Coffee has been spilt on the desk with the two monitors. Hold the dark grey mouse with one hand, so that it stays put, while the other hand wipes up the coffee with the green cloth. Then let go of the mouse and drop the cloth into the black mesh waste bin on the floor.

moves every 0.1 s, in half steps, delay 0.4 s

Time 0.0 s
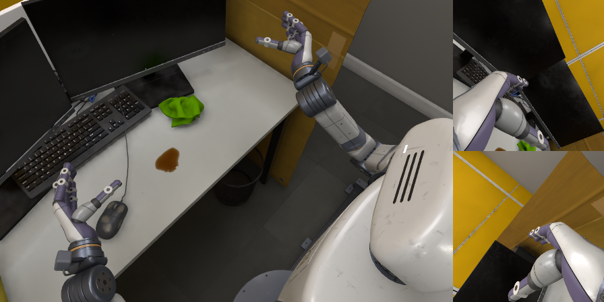C559 R540641428422496562562497578096t515488623i521606624m504606625r487607622l472604602e618705373 L441663331533493594594493467096t515512623i521394624m504394625r487393622l472396602e495713227

hold
R500504500 L500504500
R500516500e500516500 L500516500e500516500
R500532500e499532502 L500532500e499534502
R500546500e500546500 L500546500e500546500
R499554502e504550493 L499554502e504546497
R500552500e504548491 L500552500e504544496
R500546500e502544496 L500546500e501542498
R500540500e499542502 L500542500e500542500
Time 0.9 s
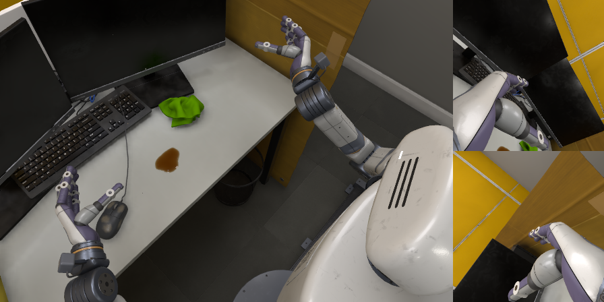C559 R540646428422496562562497578096t515488623i521606624m504606625r487607622l472604602e618708372 L441668331533493594594493467096t515512623i521394624m504394625r487393622l472396602e495716227

R500542500e499542502 L500542500e500544500
R500542500e499542502 L500542500e500544500
R500544500e500544500 L500544500e500544500
R500542500e499544502 L500542500e500544500
R500534500e494540508 L500534500e496542504
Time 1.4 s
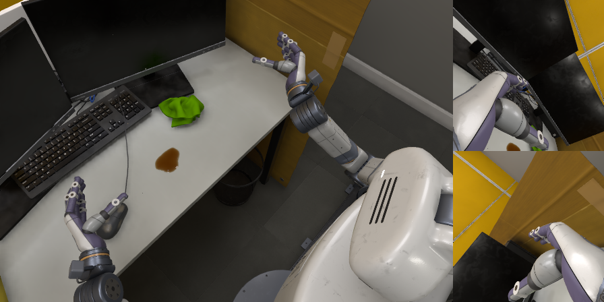C559 R540659429422496562562497578096t515488623i521606624m504606625r487607622l472604602e618720371 L441680332533493594594493467096t515512623i521394624m504394625r487393622l472396602e495727227

R500518500e493526510 L500518500e493530505
hold
hold
hold
hold
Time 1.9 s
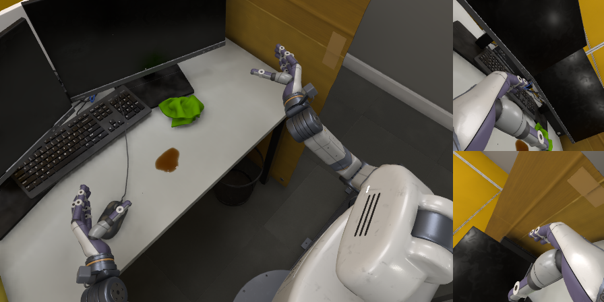C559 R540669428422496562562497578096t515488623i521606624m504606625r487607622l472604602e618731372 L441690331533493594594493467096t515512623i521394624m504394625r487393622l472396602e495739227

R496504500499498497500 L500502500499500502500t500499500i500501500m500501500r500501500l500501500
R479520501498494490500 L504500502489498508500t500496501i500505501m500505500r500505500l500503502
R462536504496488480500 L507498504480496517500t500495501i500505501r500505500
R448548506495482473500e511484519 L509504504474494521500t500495501m500500501r500504500l500503502
R441554507495480469500e510480525 L511516505473494523500t500498500m500502500
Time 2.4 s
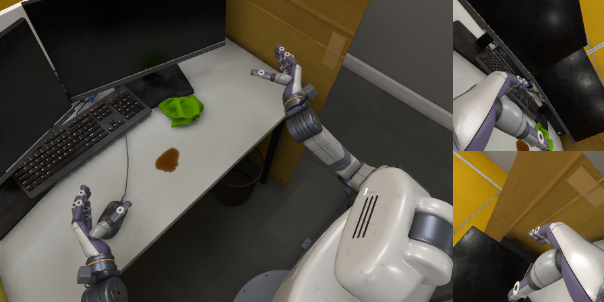C559 R540669428422496562562497578096t515488623i521606624m504606625r487607622l472604602e617732373 L441690331533493594594493467096t515512623i521394624m504394625r487393622l472396602e495740227

R437556507494480468500e502478528 L511522505473494523500
R437556507492478467500 L509522504473494523500t500501500
R437554505494478468500 L509520504474494521500
R437556505494478468500 L509522504474494521500
R437556507494480468500 L507522504473494523500
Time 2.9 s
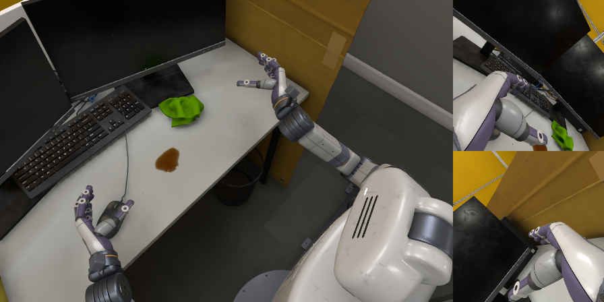C559 R528680429415515551550488586096t515488623i521606624m504606625r487607622l472604602e619730376 L443693332528515595596503471092t515506624i521400625m504398626r488399622l472400605e491739227

R436556508494480468500e473478531 L503524504473494523500
R435554506494480468500e469476531 L501524503476494522500
R435554506494478468500 L500524500474494521500
R433554505494480471500 L496526498474496521500
R432556507494484475500 L489530495478496518500
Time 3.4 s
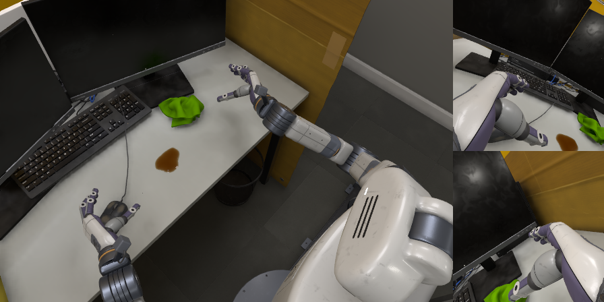C559 R511696430416542533529483594096t515488623i521606624m504606625r487607622l472604602e615725383 L444700333517542589596515475092t515507624i521400625m504400625r488399622l472400605e489737227

R431554504498490486500 L477542488488498512500
R434550503 L465550481
R441546502 L462546477
R453536501 L465534481
R472520502e479502498 L478518489
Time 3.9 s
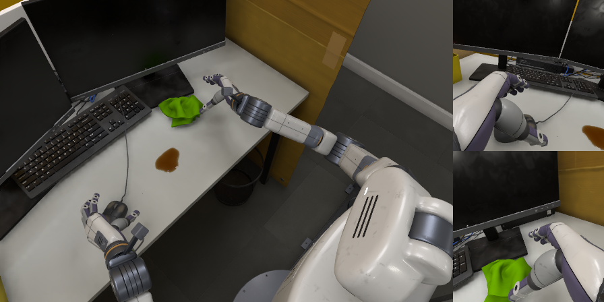C559 R494711431425564517508483598096t515488623i521606624m504606625r487607622l472604602e605721389 L442708332504561579593527475092t515507624i521400625m504400625r488399622l472400605e486736226

R491506500500500500500e492498503 L491506496
Re501498503
hold
R500500500
Rt500505501i500495501m500495500r500495500l500497502
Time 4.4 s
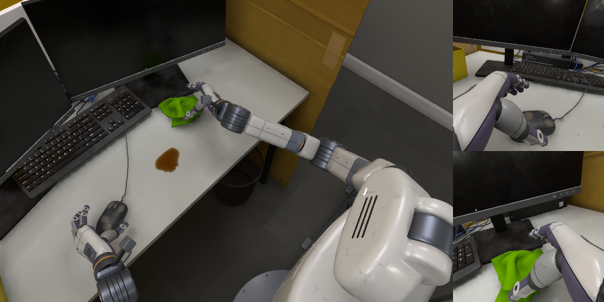C559 R482720432426565517507482598096t515488623i521606624m504606625r487607622l472604602e594723386 L435716328504562579593527474092t515507624i521400625m504400625r488399622l472400605e488735219

R497506501 L500504500
R496508500t500505501i500493501m500495500r500495500l500497502 L501508498
R496512500t500506500i500494500m500495500r500495500l500496502 L501512498
R496512498t500506500m500495500r500495500 L499512497
R496512498t500505500i500496500m500495500r500495500l500497501 L498512499500498500500
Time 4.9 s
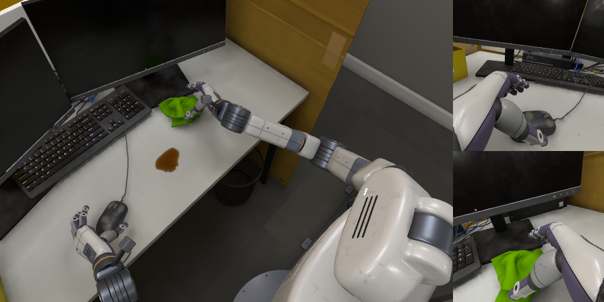C559 R482720432426565517507482598096t515491624i521602625m504604625r488604622l472603603e594723386 L435716328504562579593527474092t515507624i521400625m504400625r488399622l472400605e488735219

R496510500t500505500i500495500m500495500r500495500 L498510499
R496510500t500506500i500495500m500495500r500495500 L500512500
R496512500t500506500i500496500m500495500r500495500l501491504 L501512498
R496510498t500505500i500495500m500495500r500495500l501485504 L501512498
R496510498t500505500i500495500m500495500r500495500l500488503 L500512500
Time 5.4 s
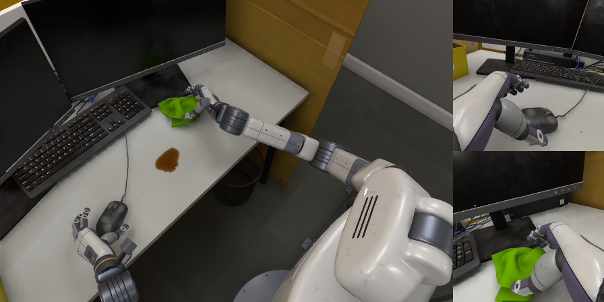C559 R481723431426565517507483598081t515499624i521594625m504596625r488596622l472597606e593724385 L434719328503562579593527475092t515507624i521400625m504400625r488399622l472400605e489735218

R496504498t500505500i500495500m500495500r500495500 L500512500
R497500501t500505500i500495500m500495500r500495500l500497499 L500512500
R500494500t500505500i500495500m500495500r500495500l500497500 L498510499
R500494500t500505500i500495500m500495500r500495500l500496500 L500510500
R500492500t500504500i500495500m500495500r500495500l500495500 L500510500
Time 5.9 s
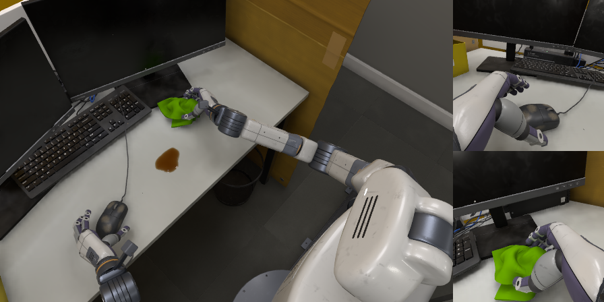C559 R480725431426565517507482598065t515507624i521586625m504588625r488588622l472583610e593725384 L434722328503562579593527475092t515507624i521400625m504400625r488399622l472400605e491736217

R500494500t500504500i500495500m500495500r500495500 L500512500
R500494500t500504500i500495500m500495500r500495500l500496500 L500512500
Rt500504500i500495500m500495500r500495500l500495500 L500512500
Rt500504500i500495500m500495500r500495500l500495500 L500512500
Rt500504500i500495500m500495500r500495500l500495500 L500512500
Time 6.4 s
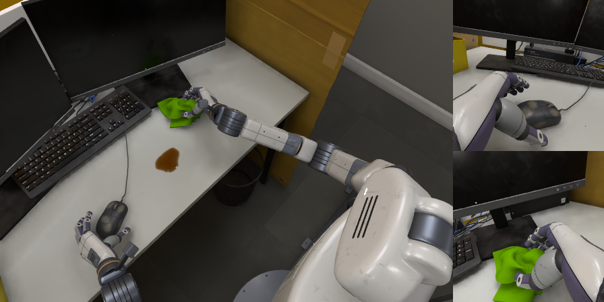C559 R480724431426565517507482598050t515514624i521578625m504580625r488581622l472578609e592724384 L434725327503562579593527475092t515507624i521400625m504400625r488399622l472400605e492736217

Rt500504500i500495500m500495500r500495500l500495500 L500512500
Rt500504500i500495500m500495500r500495500l500495500 L500510500
Rt500504500i500495500m500495500r500495500l500495500 L500510500
Rt500505500i500495500m500495500r500495500l500495500 L500500500
Rt500505500i500495500m500495500r500495500l500495500 Lt497500500
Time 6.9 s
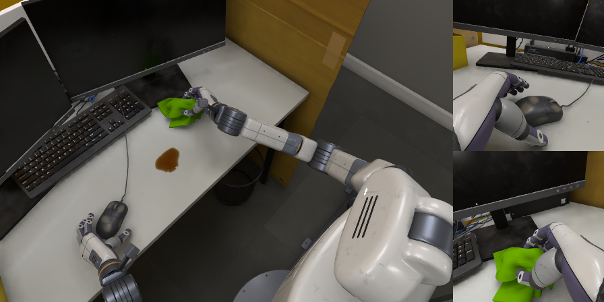C559 R480723431426565517507482598037t515520624i521570625m504572625r488573622l472571609e592724384 L434728327503562579593527475092t515507624i521400625m504400625r488399622l472400605e494737216

Rt500505500i500494500m500495500r500495500l500495500 Lt496500500
Rt500505500i500494500m500495500r500494500l500494500
Rt499506500i500494500m500495500r500494500l500494500
Rt499506500i500494500m500495500r500494500l500494500
Rt500507500i500494500m500494500r500493499l501494500
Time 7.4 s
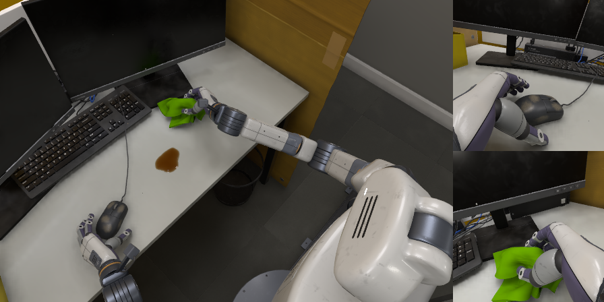C559 R480724431426565517507482598023t515525625i521562626m504565625r488566622l472563609e592724384 L434729327503562578593527475092t516507625i521400625m504400625r488399622l472400605e494737216

Rt500508499i500493499m500494499r500493499l501494500
Rt500509499i500493498m500494499r500493499l501494500 Lt497500499
Rt500504499i500493498m500494499r500493499
Rm500494500r500493499
Rm500493499r501493499
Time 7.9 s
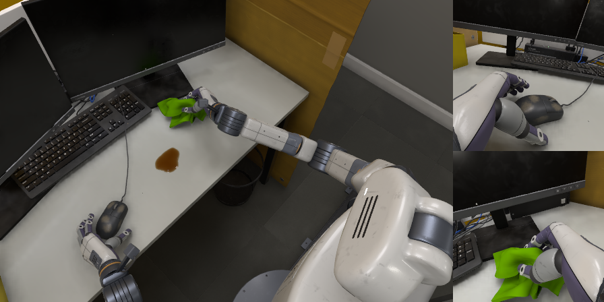C559 R480723431426565517507482598011t515530626i521554626m504557626r487559622l472554610e592724384 L434729327503562579593527475092t516506625i521400625m504400625r488399622l472400605e494737216

Rm500493499r501493499
Rt500517496i499496498m500496497 Lt497500500
Rt502530491i499489496m501494496 Lt498491500i500507500m500507500r500507500l500506503
R500506500t503537486i498485494m501492495 L496498503t499486500i500512500m500512500r500512500l501510504
R500512500t502531488i498486494m501492495r501494497 L494498504t500487500i500511500m500512500r500512500l501510504
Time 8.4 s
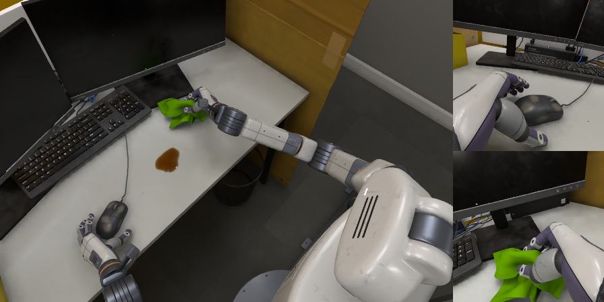C559 R480723431426565517507482598009t515527626i521550625m504552627r487552623l473549610e592724384 L434729327503562579593527475092t515507624i521400625m504400625r488399622l472400605e494737216

R500514500t502529489m500491496 L494496504t501487500i500511500m500512500r500512500l500510502
R500514500t501528490i497488495 Lt500486500i500512500m500512500r500512500l500513501
Rt501527491i497488495 L499500502t500494500i500511500m500512500r500512500l500511500
Rt501526491r501496498 Lt500497500i500505500m500505500r500505500l500503499
Lt500501500i500500499m500501500r500505500l500503500
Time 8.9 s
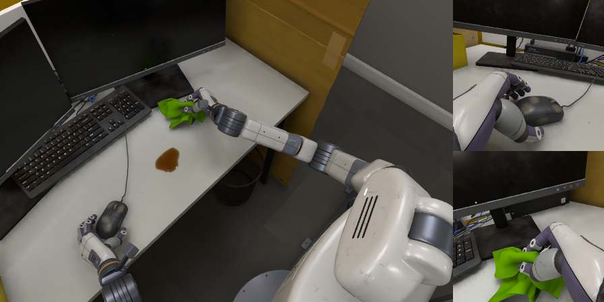C559 R480725431426565517507482598004t516532625i523549625m505552626r487550623l473549610e592725384 L434728328503562579593527475066t515493624i521412625m504412625r488411622l473410609e494737217

Lt500492499i500502499l500502500
Rt502525491i500488495 Lt500485498i500506499m500503499
Lt500482498i500508500m500505499
Rm501492496 Lr500503499
Rt501525492 Lt500483497i500507499m500509498l500503500
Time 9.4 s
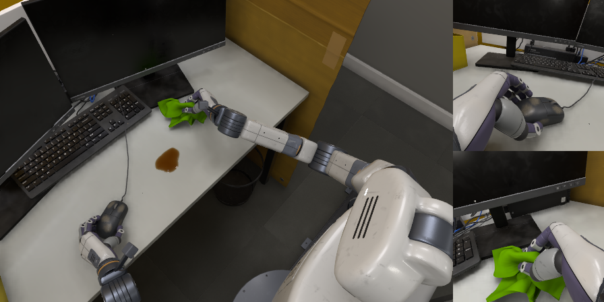C559 R480725431425564517507482598004t515532626i520550625m503552626r487550622l473549610e592725384 L433728328503562579593527475051t515487624i521423625m504420626r488424622l473422609e493737217

Lt499483497i500508499m500510498l500504500
hold
Lt499482497
Lt499483497i499506499
R498502499t501530489i497487495m501491496
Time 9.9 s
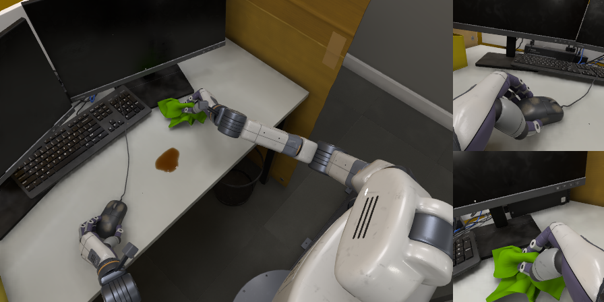C559 R480725431425564517507482598003t516531626i522548625m503552626r487550622l473549610e592725384 L434728328503562579593527475045t516483624i521427625m504420626r487424622l473425609e493737217

R497482492500496500500t503539482i497482491m501488494r501495498 Lt498485498i499505499m501509499
R494456481500490500500t503541481i496482491 Lm501508499
R489432468500486500500m503488494
R485424453500482500500i497480490r501495498e488474523 Lt498486497i500504499
R479436434498480499500m502488494e485480517 Lr501502500
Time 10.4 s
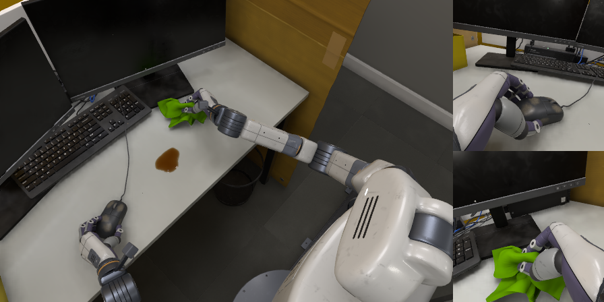C559 R480725431425565517507482598003t516532626i523548625m503551627r487550622l473549610e592725384 L433728328503562579593527475045t516483624i521427625m504420626r487424621l473428609e493737217

R475454419498480499500e479490505 Lt498487498
R470478407500480500500m498487493r501495498e476504490 Lt498486498
R470496403500480500500e478510485 Lt498484497i499505499
R470512403500480500500e479516479 Lt498483497r500503500
R470522407500482500500e483518476
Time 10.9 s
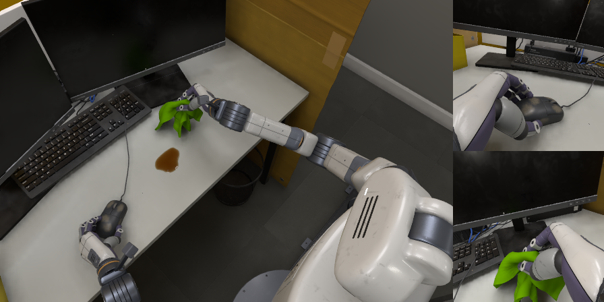C559 R476709419424565506493483598002t516533626i522549625m505551627r487548622l473549610e590721388 L433728328503562579593527475045t516484624i521427625m504420626r488424622l473428609e493737217

R474538418498486499500 Lm500509498
R477552429498490499500
R484560447m503489494
R489560463499496502500
R495552479
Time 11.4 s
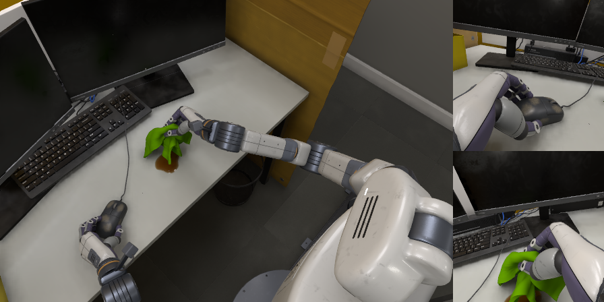C559 R469711394424565494477482596001t516534626i521549625m502550626r487546621l473549610e585723384 L433728328503562579593527475045t515484624i521427625m504420626r488424622l473428609e493737217

R495544487e509514487
R496526494e504506496
hold
hold
hold
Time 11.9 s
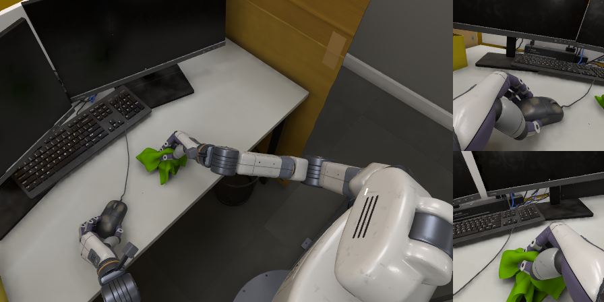C559 R466724383424564490473483595001t516534626i521549625m502549626r487546621l473549610e585730375 L433728328503562579593527475045t515484624i521427625m504420626r487424622l473428609e493737217

hold
Lt497484497
hold
hold
hold
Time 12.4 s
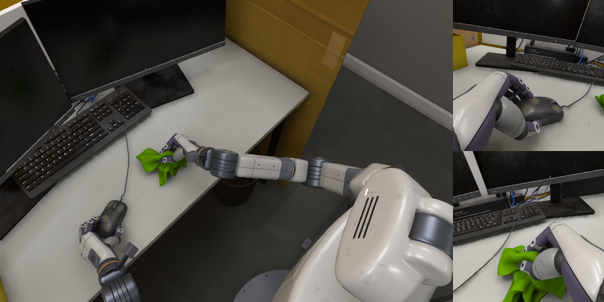C559 R465726382424564490473482595001t516534626i521549625m502549626r487545621l473549610e586731375 L434728328503562579593527475045t515484624i521427625m504420626r487424622l473428609e493737217

hold
hold
hold
hold
hold
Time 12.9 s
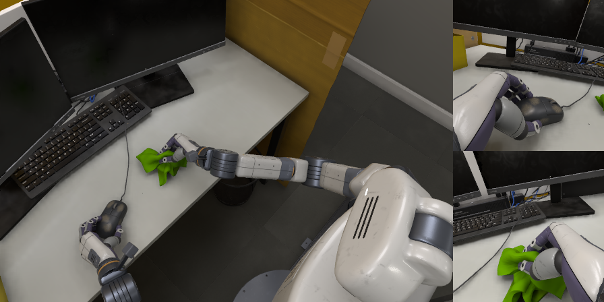C559 R465726382424564490473482595001t516534626i521549625m502549626r487545621l473549610e586731375 L434728328503562579593527475045t515484624i521427625m504420626r487424622l473428609e493737217

hold
hold
hold
hold
R504508506
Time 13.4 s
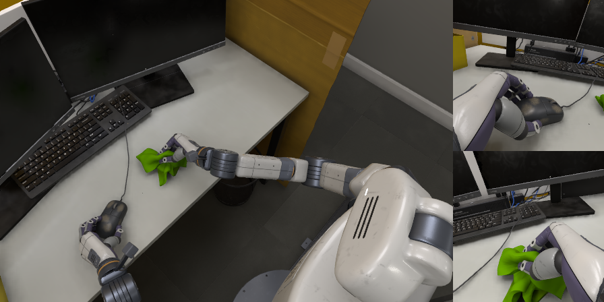C559 R465726382424564490473482595001t516534626i521549625m502549626r487545621l473549610e586731375 L434728328503562579593527475045t515484624i521427625m504420626r487424622l473428609e493737217

R507508517
R506508528
R497506534
R485504530
R473504518
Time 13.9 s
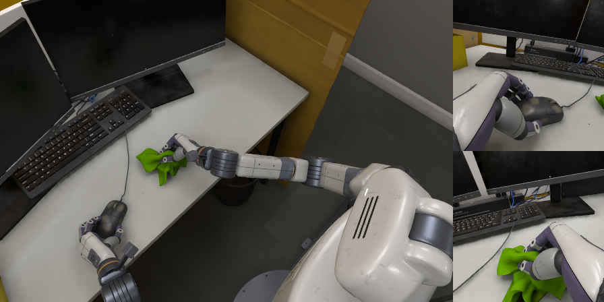C559 R466726383424564490473483595001t516534626i521549625m502549626r488545621l473549610e586731375 L433728328503562579593527475045t515484624i521427625m504420626r487424622l473428609e493737217

R468504497
R469504476
R483506458
R499506448
R519506453
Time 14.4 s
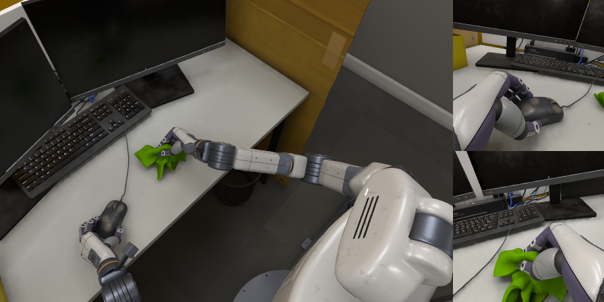C559 R463726388424564490473483595001t516534626i521549625m502549626r488545621l473549610e585729377 L434728328503562579593527475045t515484624i521427625m504420626r487424622l473428609e493737217

R536506469
R546506498
R546506529
R533506556
R512506571
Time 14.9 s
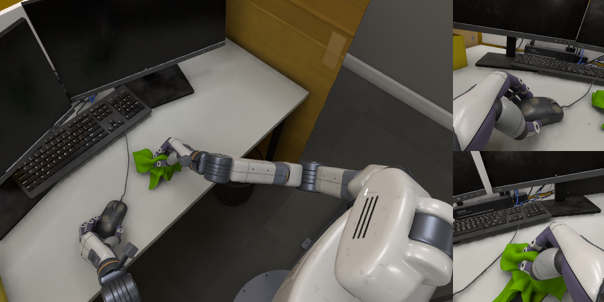C559 R462726378424564490473482595001t516534626i521549625m502549626r487545621l473549610e581732372 L433728328503562579593527475045t515484624i521427625m504420626r487424622l473428609e493737217

R487506572
R460504558
R443504530
R436504493
R447506458
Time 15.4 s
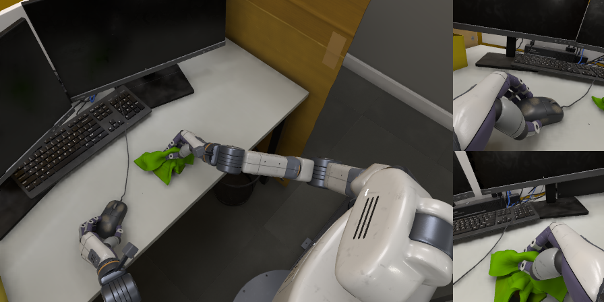C559 R469726388424564490473483595001t516534626i521549625m502549626r488544620l473549610e590732375 L434728328503562579593527475045t515484624i521427625m504420626r487424622l473428609e493737217

R463506435
R485506426
R507506423
R533506434
R553506451
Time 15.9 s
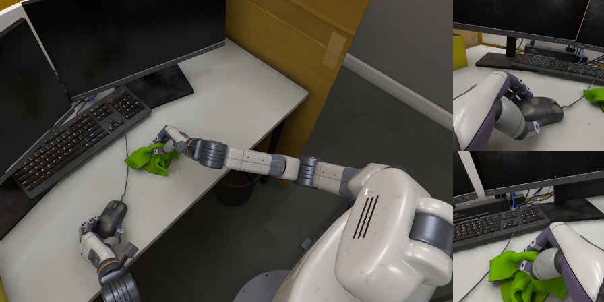C559 R457726388424565490473483595001t516534626i521549625m502549626r488545621l473549610e579730374 L434728328503562579593527475045t515484624i521427625m504420626r487424622l473428609e493737217

R564506483
R565506517
R557506546 Lt496484497i500505499m501509498r501504499
R541506567
R520506577
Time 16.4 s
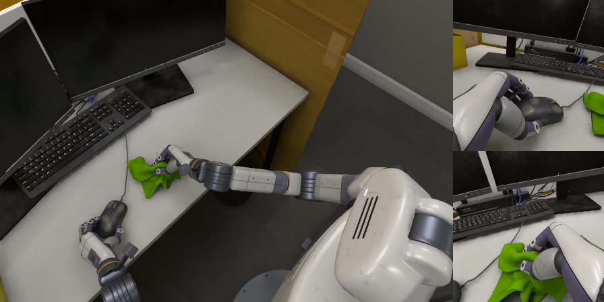C559 R463726372424564490473482595001t516534626i521549625m502549626r488545621l473549610e580735365 L434728328503562579593527475045t515484624i521427625m504420626r487424622l473428609e493737217

R502506581
R481504580
R459504569
R443506548
R432506516
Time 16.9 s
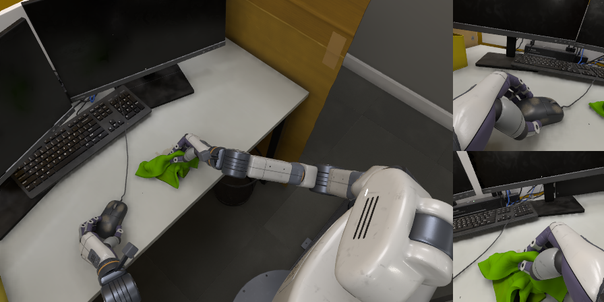C559 R473726385424564490473483595001t516534626i521549625m502549626r488544620l473548610e593735371 L434728328503562579593527475045t515484624i521428625m504420626r488424622l473428609e493737217

R433506482
R440506455
R456506436
R475506425
R496506422
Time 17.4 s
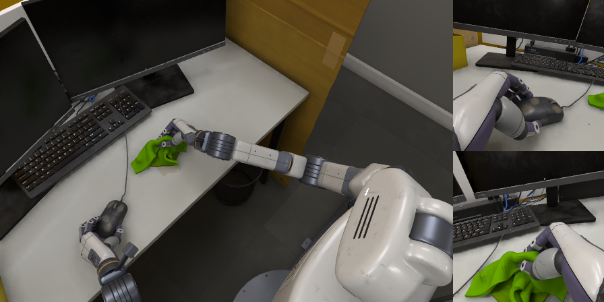C559 R462726396424564490473483595001t516534626i521549625m502549626r488544620l473548610e584730375 L434728328503562579593527475045t515484624i521428625m504420626r488424622l473428609e493737217

R516506423
R538506436
R556506454
R568490480
R568464507
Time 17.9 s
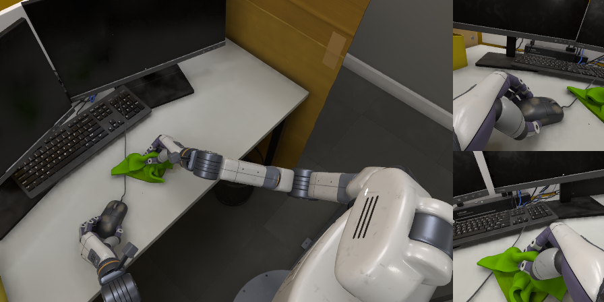C559 R455726380424564490473483595000t516534626i521549625m502549626r487545621l473549610e574733366 L434728328503562579593527475045t515484624i521428625m504420626r488424622l473428609e493737217

R572444526
R577440534 Lt498484498r500503500
R586446538
R593454542
R599466544
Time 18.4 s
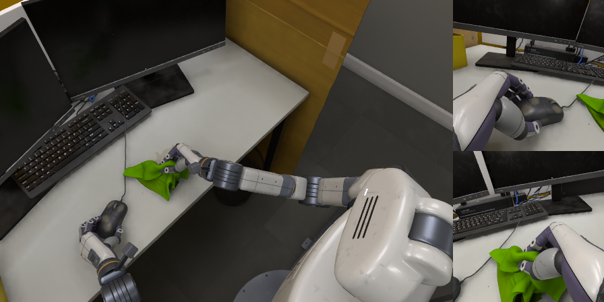C559 R470722373424564490473483595001t516534626i521549625m502549626r487545621l473548610e584738362 L434728328503562579593527475045t515484624i521428625m504420626r488424622l473428609e493737217

R602480546
R595490542
R586492538 Lt497485498i500504500
R561494526
R529498514 Lt497486498m500508498
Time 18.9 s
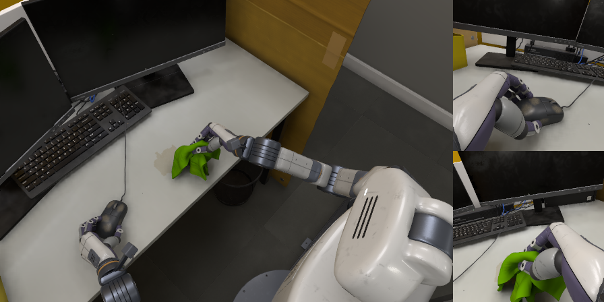C559 R494710384424564490473483595001t516534626i521549625m502549626r487545621l473548610e600735371 L434728328503562579593527475045t515484625i521428625m504420626r488424622l473428609e493737217

hold
R499502502 Lt497487498i500503499r500503499
Lt497488498
Li500502499
hold
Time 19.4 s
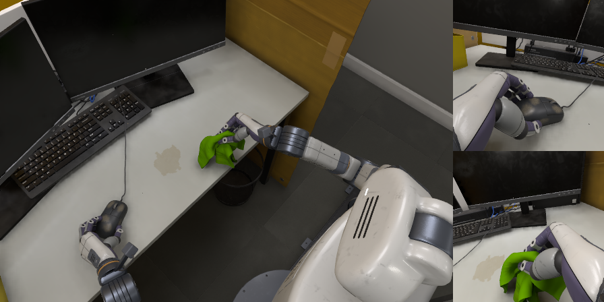C559 R509708390424564490473483595001t516534626i521549625m502549626r487545621l473548610e621731374 L434728328503562579593527475045t515484625i521428625m504420626r488424622l473428609e493737217

Lt498486498i499503500
Lt498485497i499504500
Lt498484497m501509498
hold
Lt498485498
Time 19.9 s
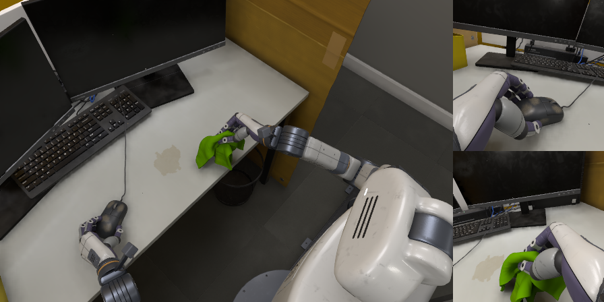C559 R509708390424564490473483595001t516534626i521549625m502549626r487545621l473548610e621731374 L433728328503562579593527475045t515484625i521428625m504420626r487424622l473428609e493737217

hold
hold
hold
Lt498486498m500508498
hold
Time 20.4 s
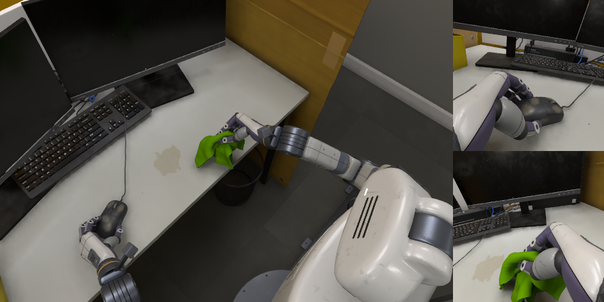C559 R509708390424564490473483595001t516534626i521549625m502549626r487545621l473548610e621731374 L434728328503562579593527475045t515484624i521428625m504420626r487424622l473428609e493737217

hold
Lt498487498i500503499
hold
hold
Lt498485498i500504500
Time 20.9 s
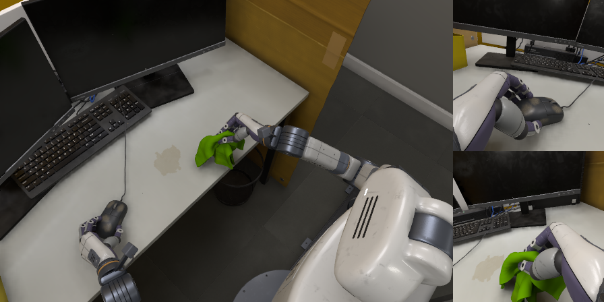C559 R509708390424564490473483595001t516534626i521549625m502549626r487545621l473548610e621731374 L434728328503562579593527475045t515484625i521428625m504420626r487424622l473428609e493737217

hold
hold
hold
Lt497486498
Lt497487498
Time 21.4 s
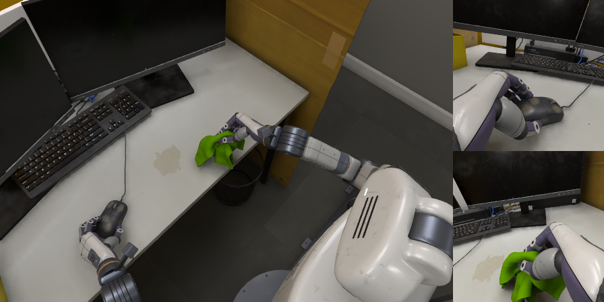C559 R509708390424564490473483595001t516534626i521549625m502549626r487545621l473548610e621731374 L434728328503562579593527475045t515484625i521428625m504420626r487424622l473428609e493737217

Li499503499
Lr501502500
Lt497488498
Lt498487498
Lt498485497i500504499
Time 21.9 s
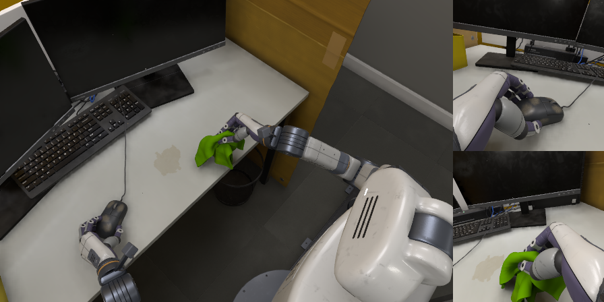C559 R509708390424564490473483595001t516534626i521549625m502549626r487545621l473548610e621731374 L433728328503562579593527475045t515484625i521428625m504420626r487424622l473428609e493737217

hold
Lt498484497i500505499m501509498r500503500
hold
Lt498483497
Lr500504499
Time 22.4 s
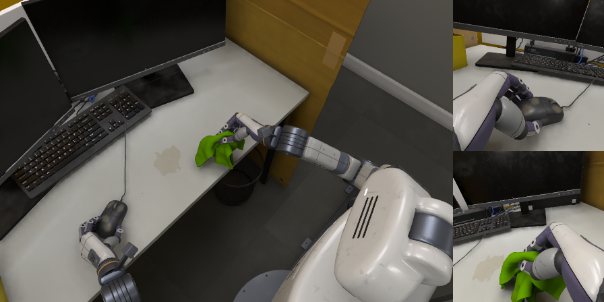C559 R509708390424564490473483595001t516534626i521549625m502549626r487545621l473548610e621731374 L434728328503562579593527475045t515484624i521428625m504420626r488424622l473428609e493737217

hold
hold
hold
hold
hold
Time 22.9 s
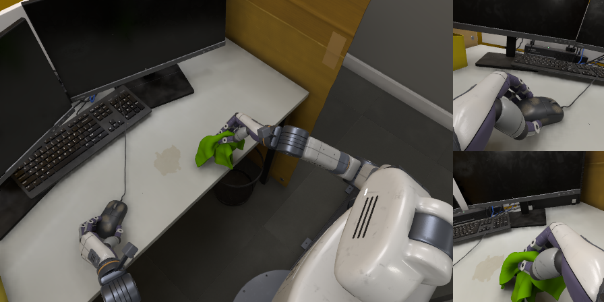C559 R509708390424564490473483595001t516534626i521549625m502549626r487545621l473548610e621731374 L434728328503562579593527475045t515484624i521428625m504420626r488424622l473428609e493737217

hold
hold
hold
hold
hold
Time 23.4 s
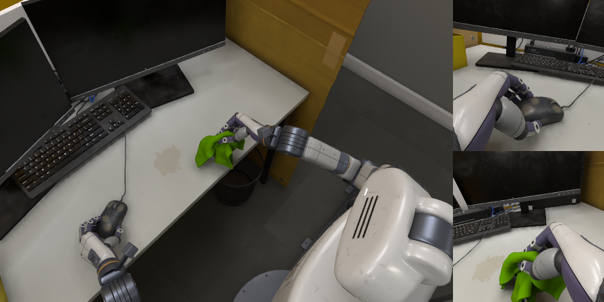C559 R509708390424564490473483595001t516534626i521549625m502549626r487545621l473548610e621731374 L434728328503562579593527475045t515484624i521428625m504420626r488424622l473428609e493737217

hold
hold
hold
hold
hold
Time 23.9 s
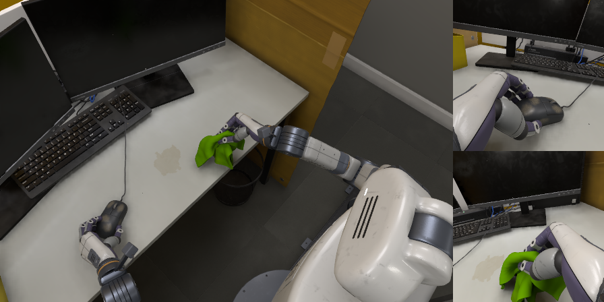C559 R509708390424564490473483595001t516534626i521549625m502549626r487545621l473548610e621731374 L434728328503562579593527475045t515484624i521428625m504420626r488424622l473428609e493737217

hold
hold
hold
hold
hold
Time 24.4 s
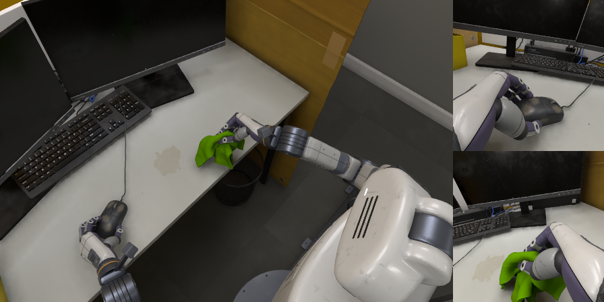C559 R509708390424564490473483595001t516534626i521549625m502549626r487545621l473548610e621731374 L434728328503562579593527475045t515484624i521428625m504420626r488424622l473428609e493737217

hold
R524502505501486498500 Lt499488499i499504500m500507499r500502500
R549504509501472498500e606438525 Lt500497500i500501500m500502500r500501500
R564504511500462500500 Lt500501500i500499500m500499500r500499500l500499500
R564504509500460500500 L500500500t500503500i500496500m500496500r500496500l500496500
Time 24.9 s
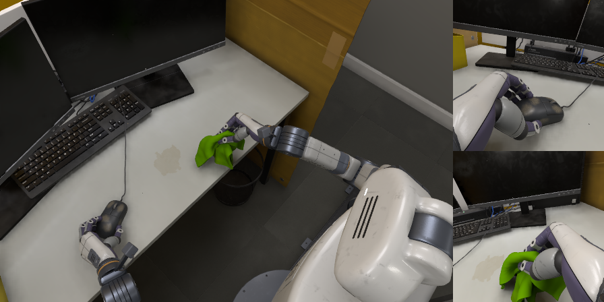C559 R509708390424564490473483595001t516534626i521549625m502549626r487545621l473548610e621731374 L434728328503562579593527475045t515484624i521428625m504420626r488424622l473428609e493737217

R564502511500460500500 Lt499505500i500493500m500495500r500493500l500493500
R563502509498462499500t503539481 L500496500t499518499i500479500m500483499r500483500l500478497
R558502509497464501500e579358517 L502486501t500519499i500480500m500484499r500483500l500477496
R552504508499466502500e550400502 L503474499t500513499i500485500m500490499r500486499
R550508511500466500500e528480480 L504456496t500505500i500493500
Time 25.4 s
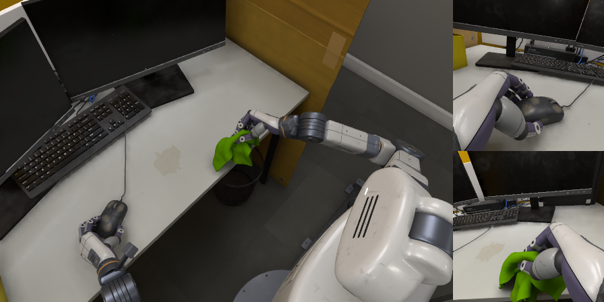C559 R523710392430565471449483584000t517534626i521549625m502549626r488545621l473548610e644715379 L434728328503562578593527475050t516486625i521425625m504417626r487421622l473425609e493737217

R554514509500464500500e513540464 L505436494
R557522506499460502500 L507418490
R555530505499460502500 L507414486
R556548503 L505418480
R562570501500502500500 L502426479
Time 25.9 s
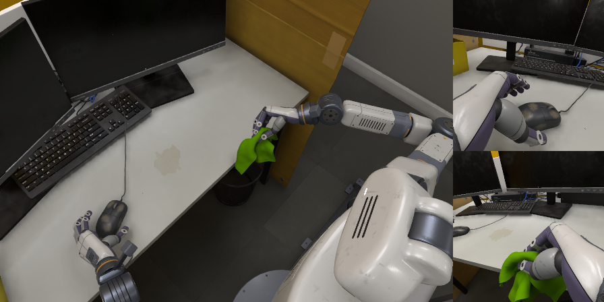C559 R538711394443566451425483564000t517534626i521549625m502548625r488544621l473548610e662688380 L434721327503562579593527475088t515505624i521402625m504402625r487401621l472401605e492736217

R559592498500520500500e531544410 L502440479
R544600497500526500500 L503452481
R532610498501526498500 L502470487
R526610497501526498500 L500488496
R526612497501526498500
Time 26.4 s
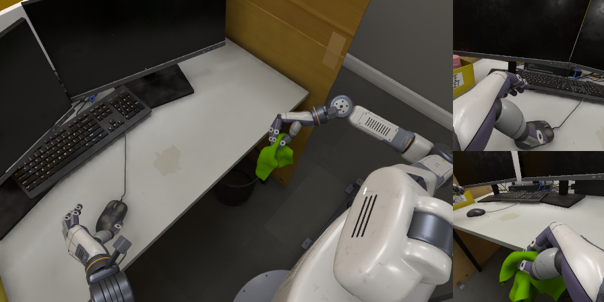C559 R553724395450565442416482552000t517534626i521549625m502548625r488544621l473548610e664703368 L435701323503562579593527475088t515505624i521401625m504402625r487401621l472401605e482731218

R522610500500526500500
R518610509500526500500e479542443
R512608517501526498500
R504608529501528498500
R493600541501528498500
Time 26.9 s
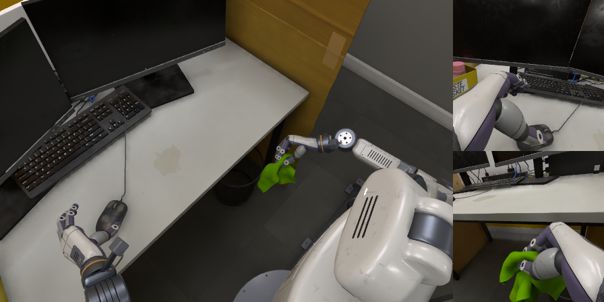C559 R561752395439565455431482570000t517534626i521550625m502548626r487545621l473548610e667714347 L436696321503562579593527475088t515505624i521401625m504402625r487401621l472401605e478729218

R482594554501528498500
R474584565501526498500
R467572575500526500500
R460560581500528500500
R456552585501528498500
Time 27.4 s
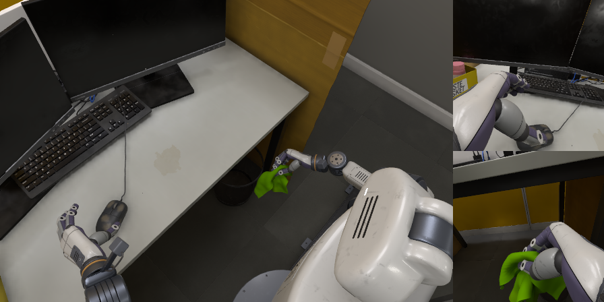C559 R561779402430565471449483584000t517534625i521550625m502549626r487546621l473548610e657727335 L436696321503562579593527475088t515505624i521401625m504402625r487401621l472401605e478728218

R453546586501528498500
R452542588501528498500
R452542588501528498500
R457538583501526498500
R458536575501524498500
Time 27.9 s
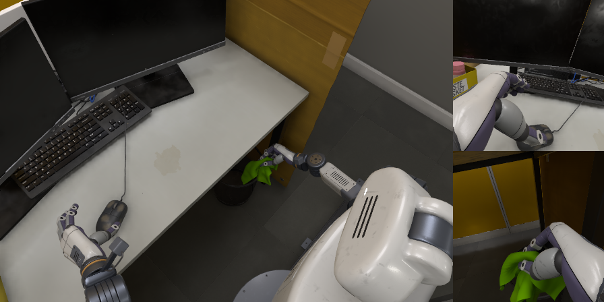C559 R552796423425565488470483594000t516535625i521550626m502549626r487546621l473548610e637739340 L436696321503562578593527475088t515505624i521401625m504402625r487401621l472401605e478728218

R466530564501520498500
R472524553501516498500
R480518537499512497500
hold
R498502504
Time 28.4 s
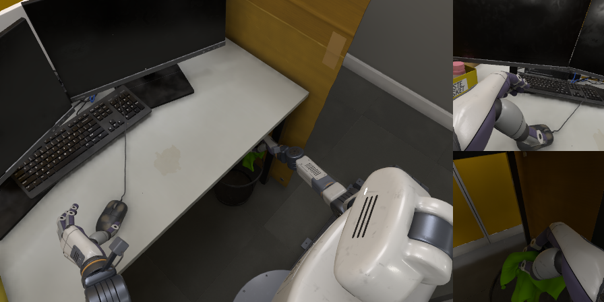C559 R540806444424565505491482598000t516535625i521550626m502549626r487546621l473548610e612744351 L436696321503562578593527475088t515505624i521401625m504402625r487401621l472401605e478728218

hold
hold
hold
hold
hold
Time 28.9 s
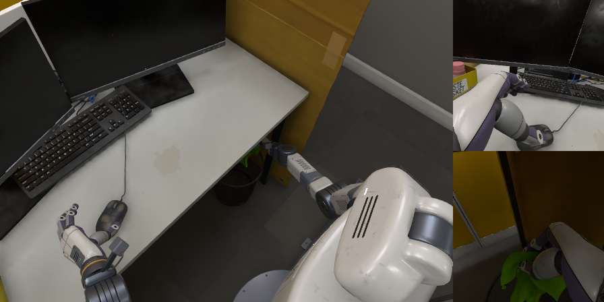C559 R536809451425566509497483598000t516535625i521550626m502550626r487546621l473548610e600742357 L436696321503562579593527475088t515505624i521401625m504402625r487401621l472401605e478728218

hold
hold
hold
hold
hold
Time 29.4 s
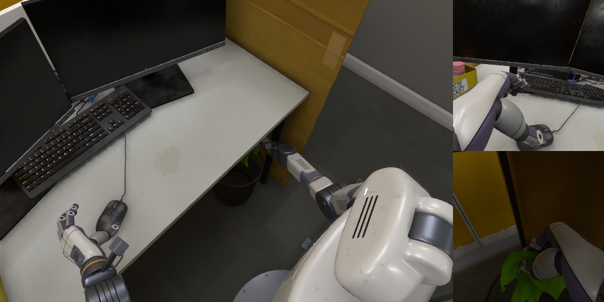C559 R536809451425566509497483598000t516535625i521550626m502550626r487546621l473548610e600742357 L436696321503562579593527475088t515505624i521401625m504402625r487401621l472401605e478728218

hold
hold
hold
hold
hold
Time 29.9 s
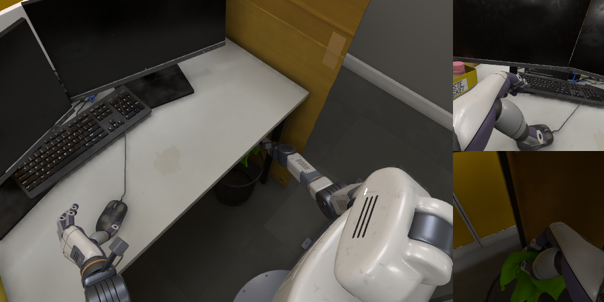C559 R536809451425566509497483598000t516535625i521550626m502550626r487546621l473548610e600742357 L436696321503562579593527475088t515505624i521401625m504402625r487401621l472401605e478728218

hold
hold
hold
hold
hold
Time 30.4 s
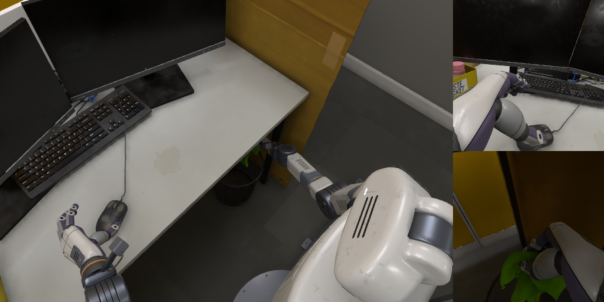C559 R536809451425566509497483598000t516535625i521550626m502550626r487546621l473548610e600742357 L436696321503562579593527475088t515505624i521401625m504402625r487401621l472401605e478728218

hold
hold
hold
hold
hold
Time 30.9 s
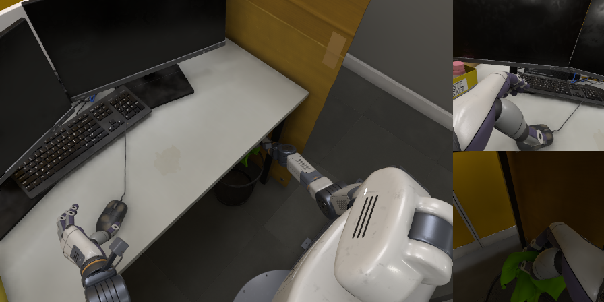C559 R536809451425566509497483598000t516535625i521550626m502550626r487546621l473548610e600742357 L436696321503562579593527475088t515505624i521401625m504402625r487401621l472401605e478728218

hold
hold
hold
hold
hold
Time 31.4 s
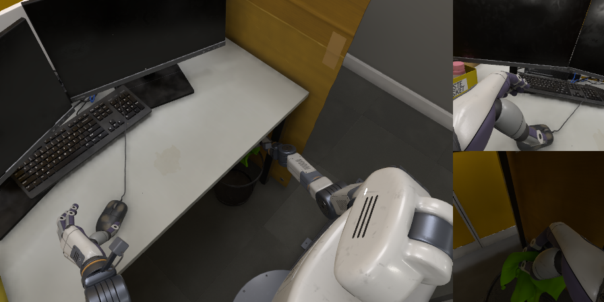C559 R536809451425566509497483598000t516535625i521550626m502550626r487546621l473548610e600742357 L436696321503562579593527475088t515505624i521401625m504402625r487401621l472401605e478728218

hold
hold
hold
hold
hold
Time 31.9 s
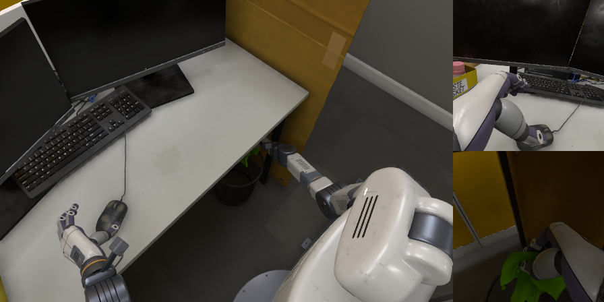C559 R536809451425566509497483598000t516535625i521550626m502550626r487546621l473548610e600742357 L436696321503562579593527475088t515505624i521401625m504402625r487401621l472401605e478728218

Rr501497498
Rt502529487i498487494m503496496r500504500l497506501
Rt500501498i500515502m501516501r499521503l495520503
Rt499473500i500535501m501536500r499541501l498538500
Rt499464500i501536500m501537500r499538499l501534498
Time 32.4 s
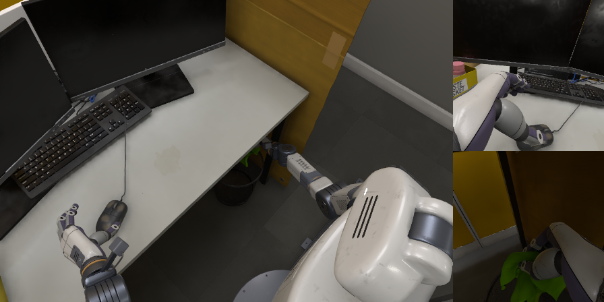C559 R536809451425566509497483598000t516535625i521550626m502550626r487546621l473548610e600742357 L436696321503562579593527475088t515505624i521401625m504402625r487401621l472401605e478728218

Rt499467499i500523498m502525498r502524497l504521496
Rt500485499i500512498m501511498r502510498l503510497
Rt500496499
R501500498m500501500r500501500
R507498490t500501500
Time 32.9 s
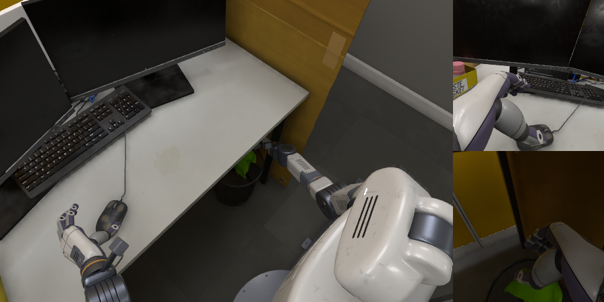C559 R536809451425566509497483598061t515509625i521584627m503586627r486587623l470587610e600742357 L436696321503562579593527475088t515505624i521401625m504402625r487401621l472401605e478728218

R517492479
R530486466e562510464
R539480452e584508457
R546478438e598500450
R553474428e608490448
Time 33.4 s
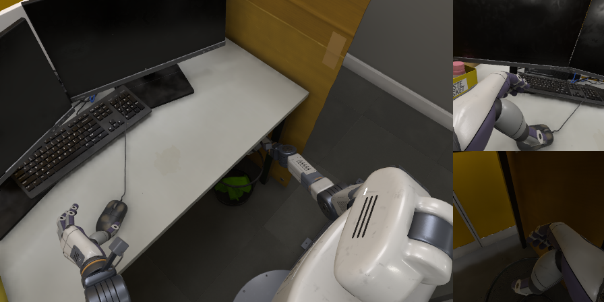C559 R537808449426566509497483599075t515501624i521592625m504592625r488592622l473592608e601742356 L436696321503562579593527475088t515505624i521401625m504402625r487401621l472401605e478728218

R557472425e612480455
R557470425e608470462
R555470429e602462470
R552472432e598454482
R543474439e580456483
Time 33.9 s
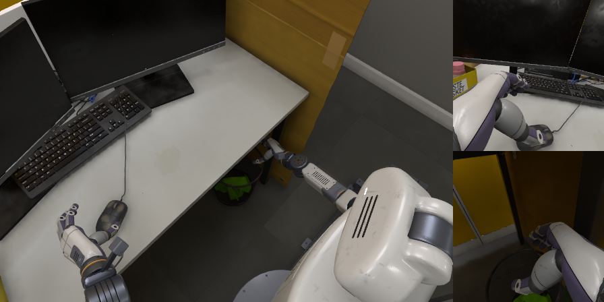C559 R549803435426566510498483598075t515502624i521592625m504592625r488592622l473592608e623743345 L436696321503562579593527475088t515505624i521401625m504402625r487401621l472401605e478728218

R542478443e570458481
R538480450e555464483
R527484464e542468496
R518490478e530476503
Re512490504
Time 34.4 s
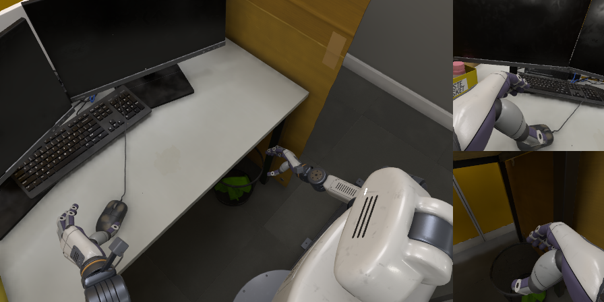C559 R562797418426566510498483598075t515502624i521592625m504592625r488592622l473592608e648734338 L436696321503562579593527475088t515505624i521401625m504402625r487401621l472401605e479728218

hold
hold
hold
hold
hold
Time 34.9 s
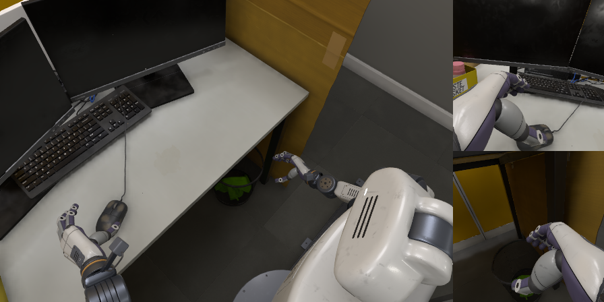C559 R567794411426566510497483598075t515502624i521592625m504592625r488592622l473592608e658726337 L436696321503562579593527475088t515505624i521401625m504402625r487401621l472401605e478729218

hold
hold
hold
hold
hold
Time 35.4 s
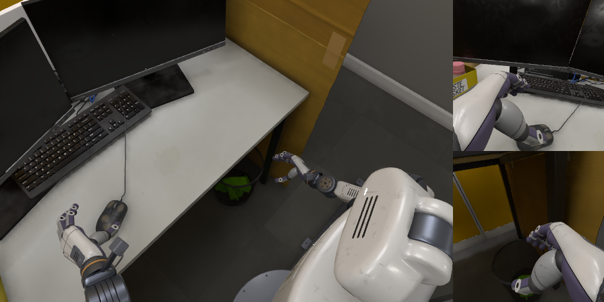C559 R567794411426566510497483598075t515502624i521592625m504592625r488592622l473592608e658726337 L436696321503562579593527475088t515505624i521401625m504402625r487401621l472401605e478729218

hold
hold
hold
hold
hold
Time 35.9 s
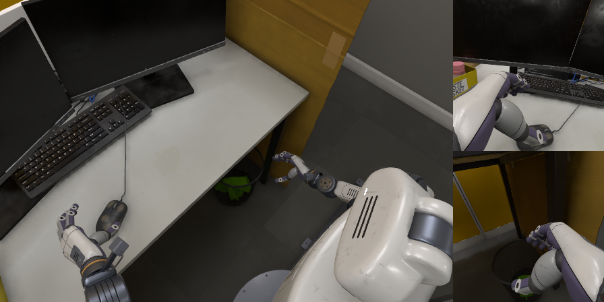C559 R567794411426566510497483598075t515502624i521592625m504592625r488592622l473592608e658726337 L436696321503562579593527475088t515505624i521401625m504402625r487401621l472401605e478729218

hold
hold
hold
hold
hold
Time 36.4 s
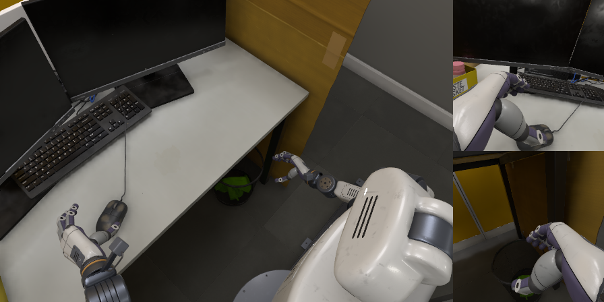C559 R567794411426566510497483598075t515502624i521592625m504592625r488592622l473592608e658726337 L436696321503562579593527475088t515505624i521401625m504402625r487401621l472401605e478729218

done
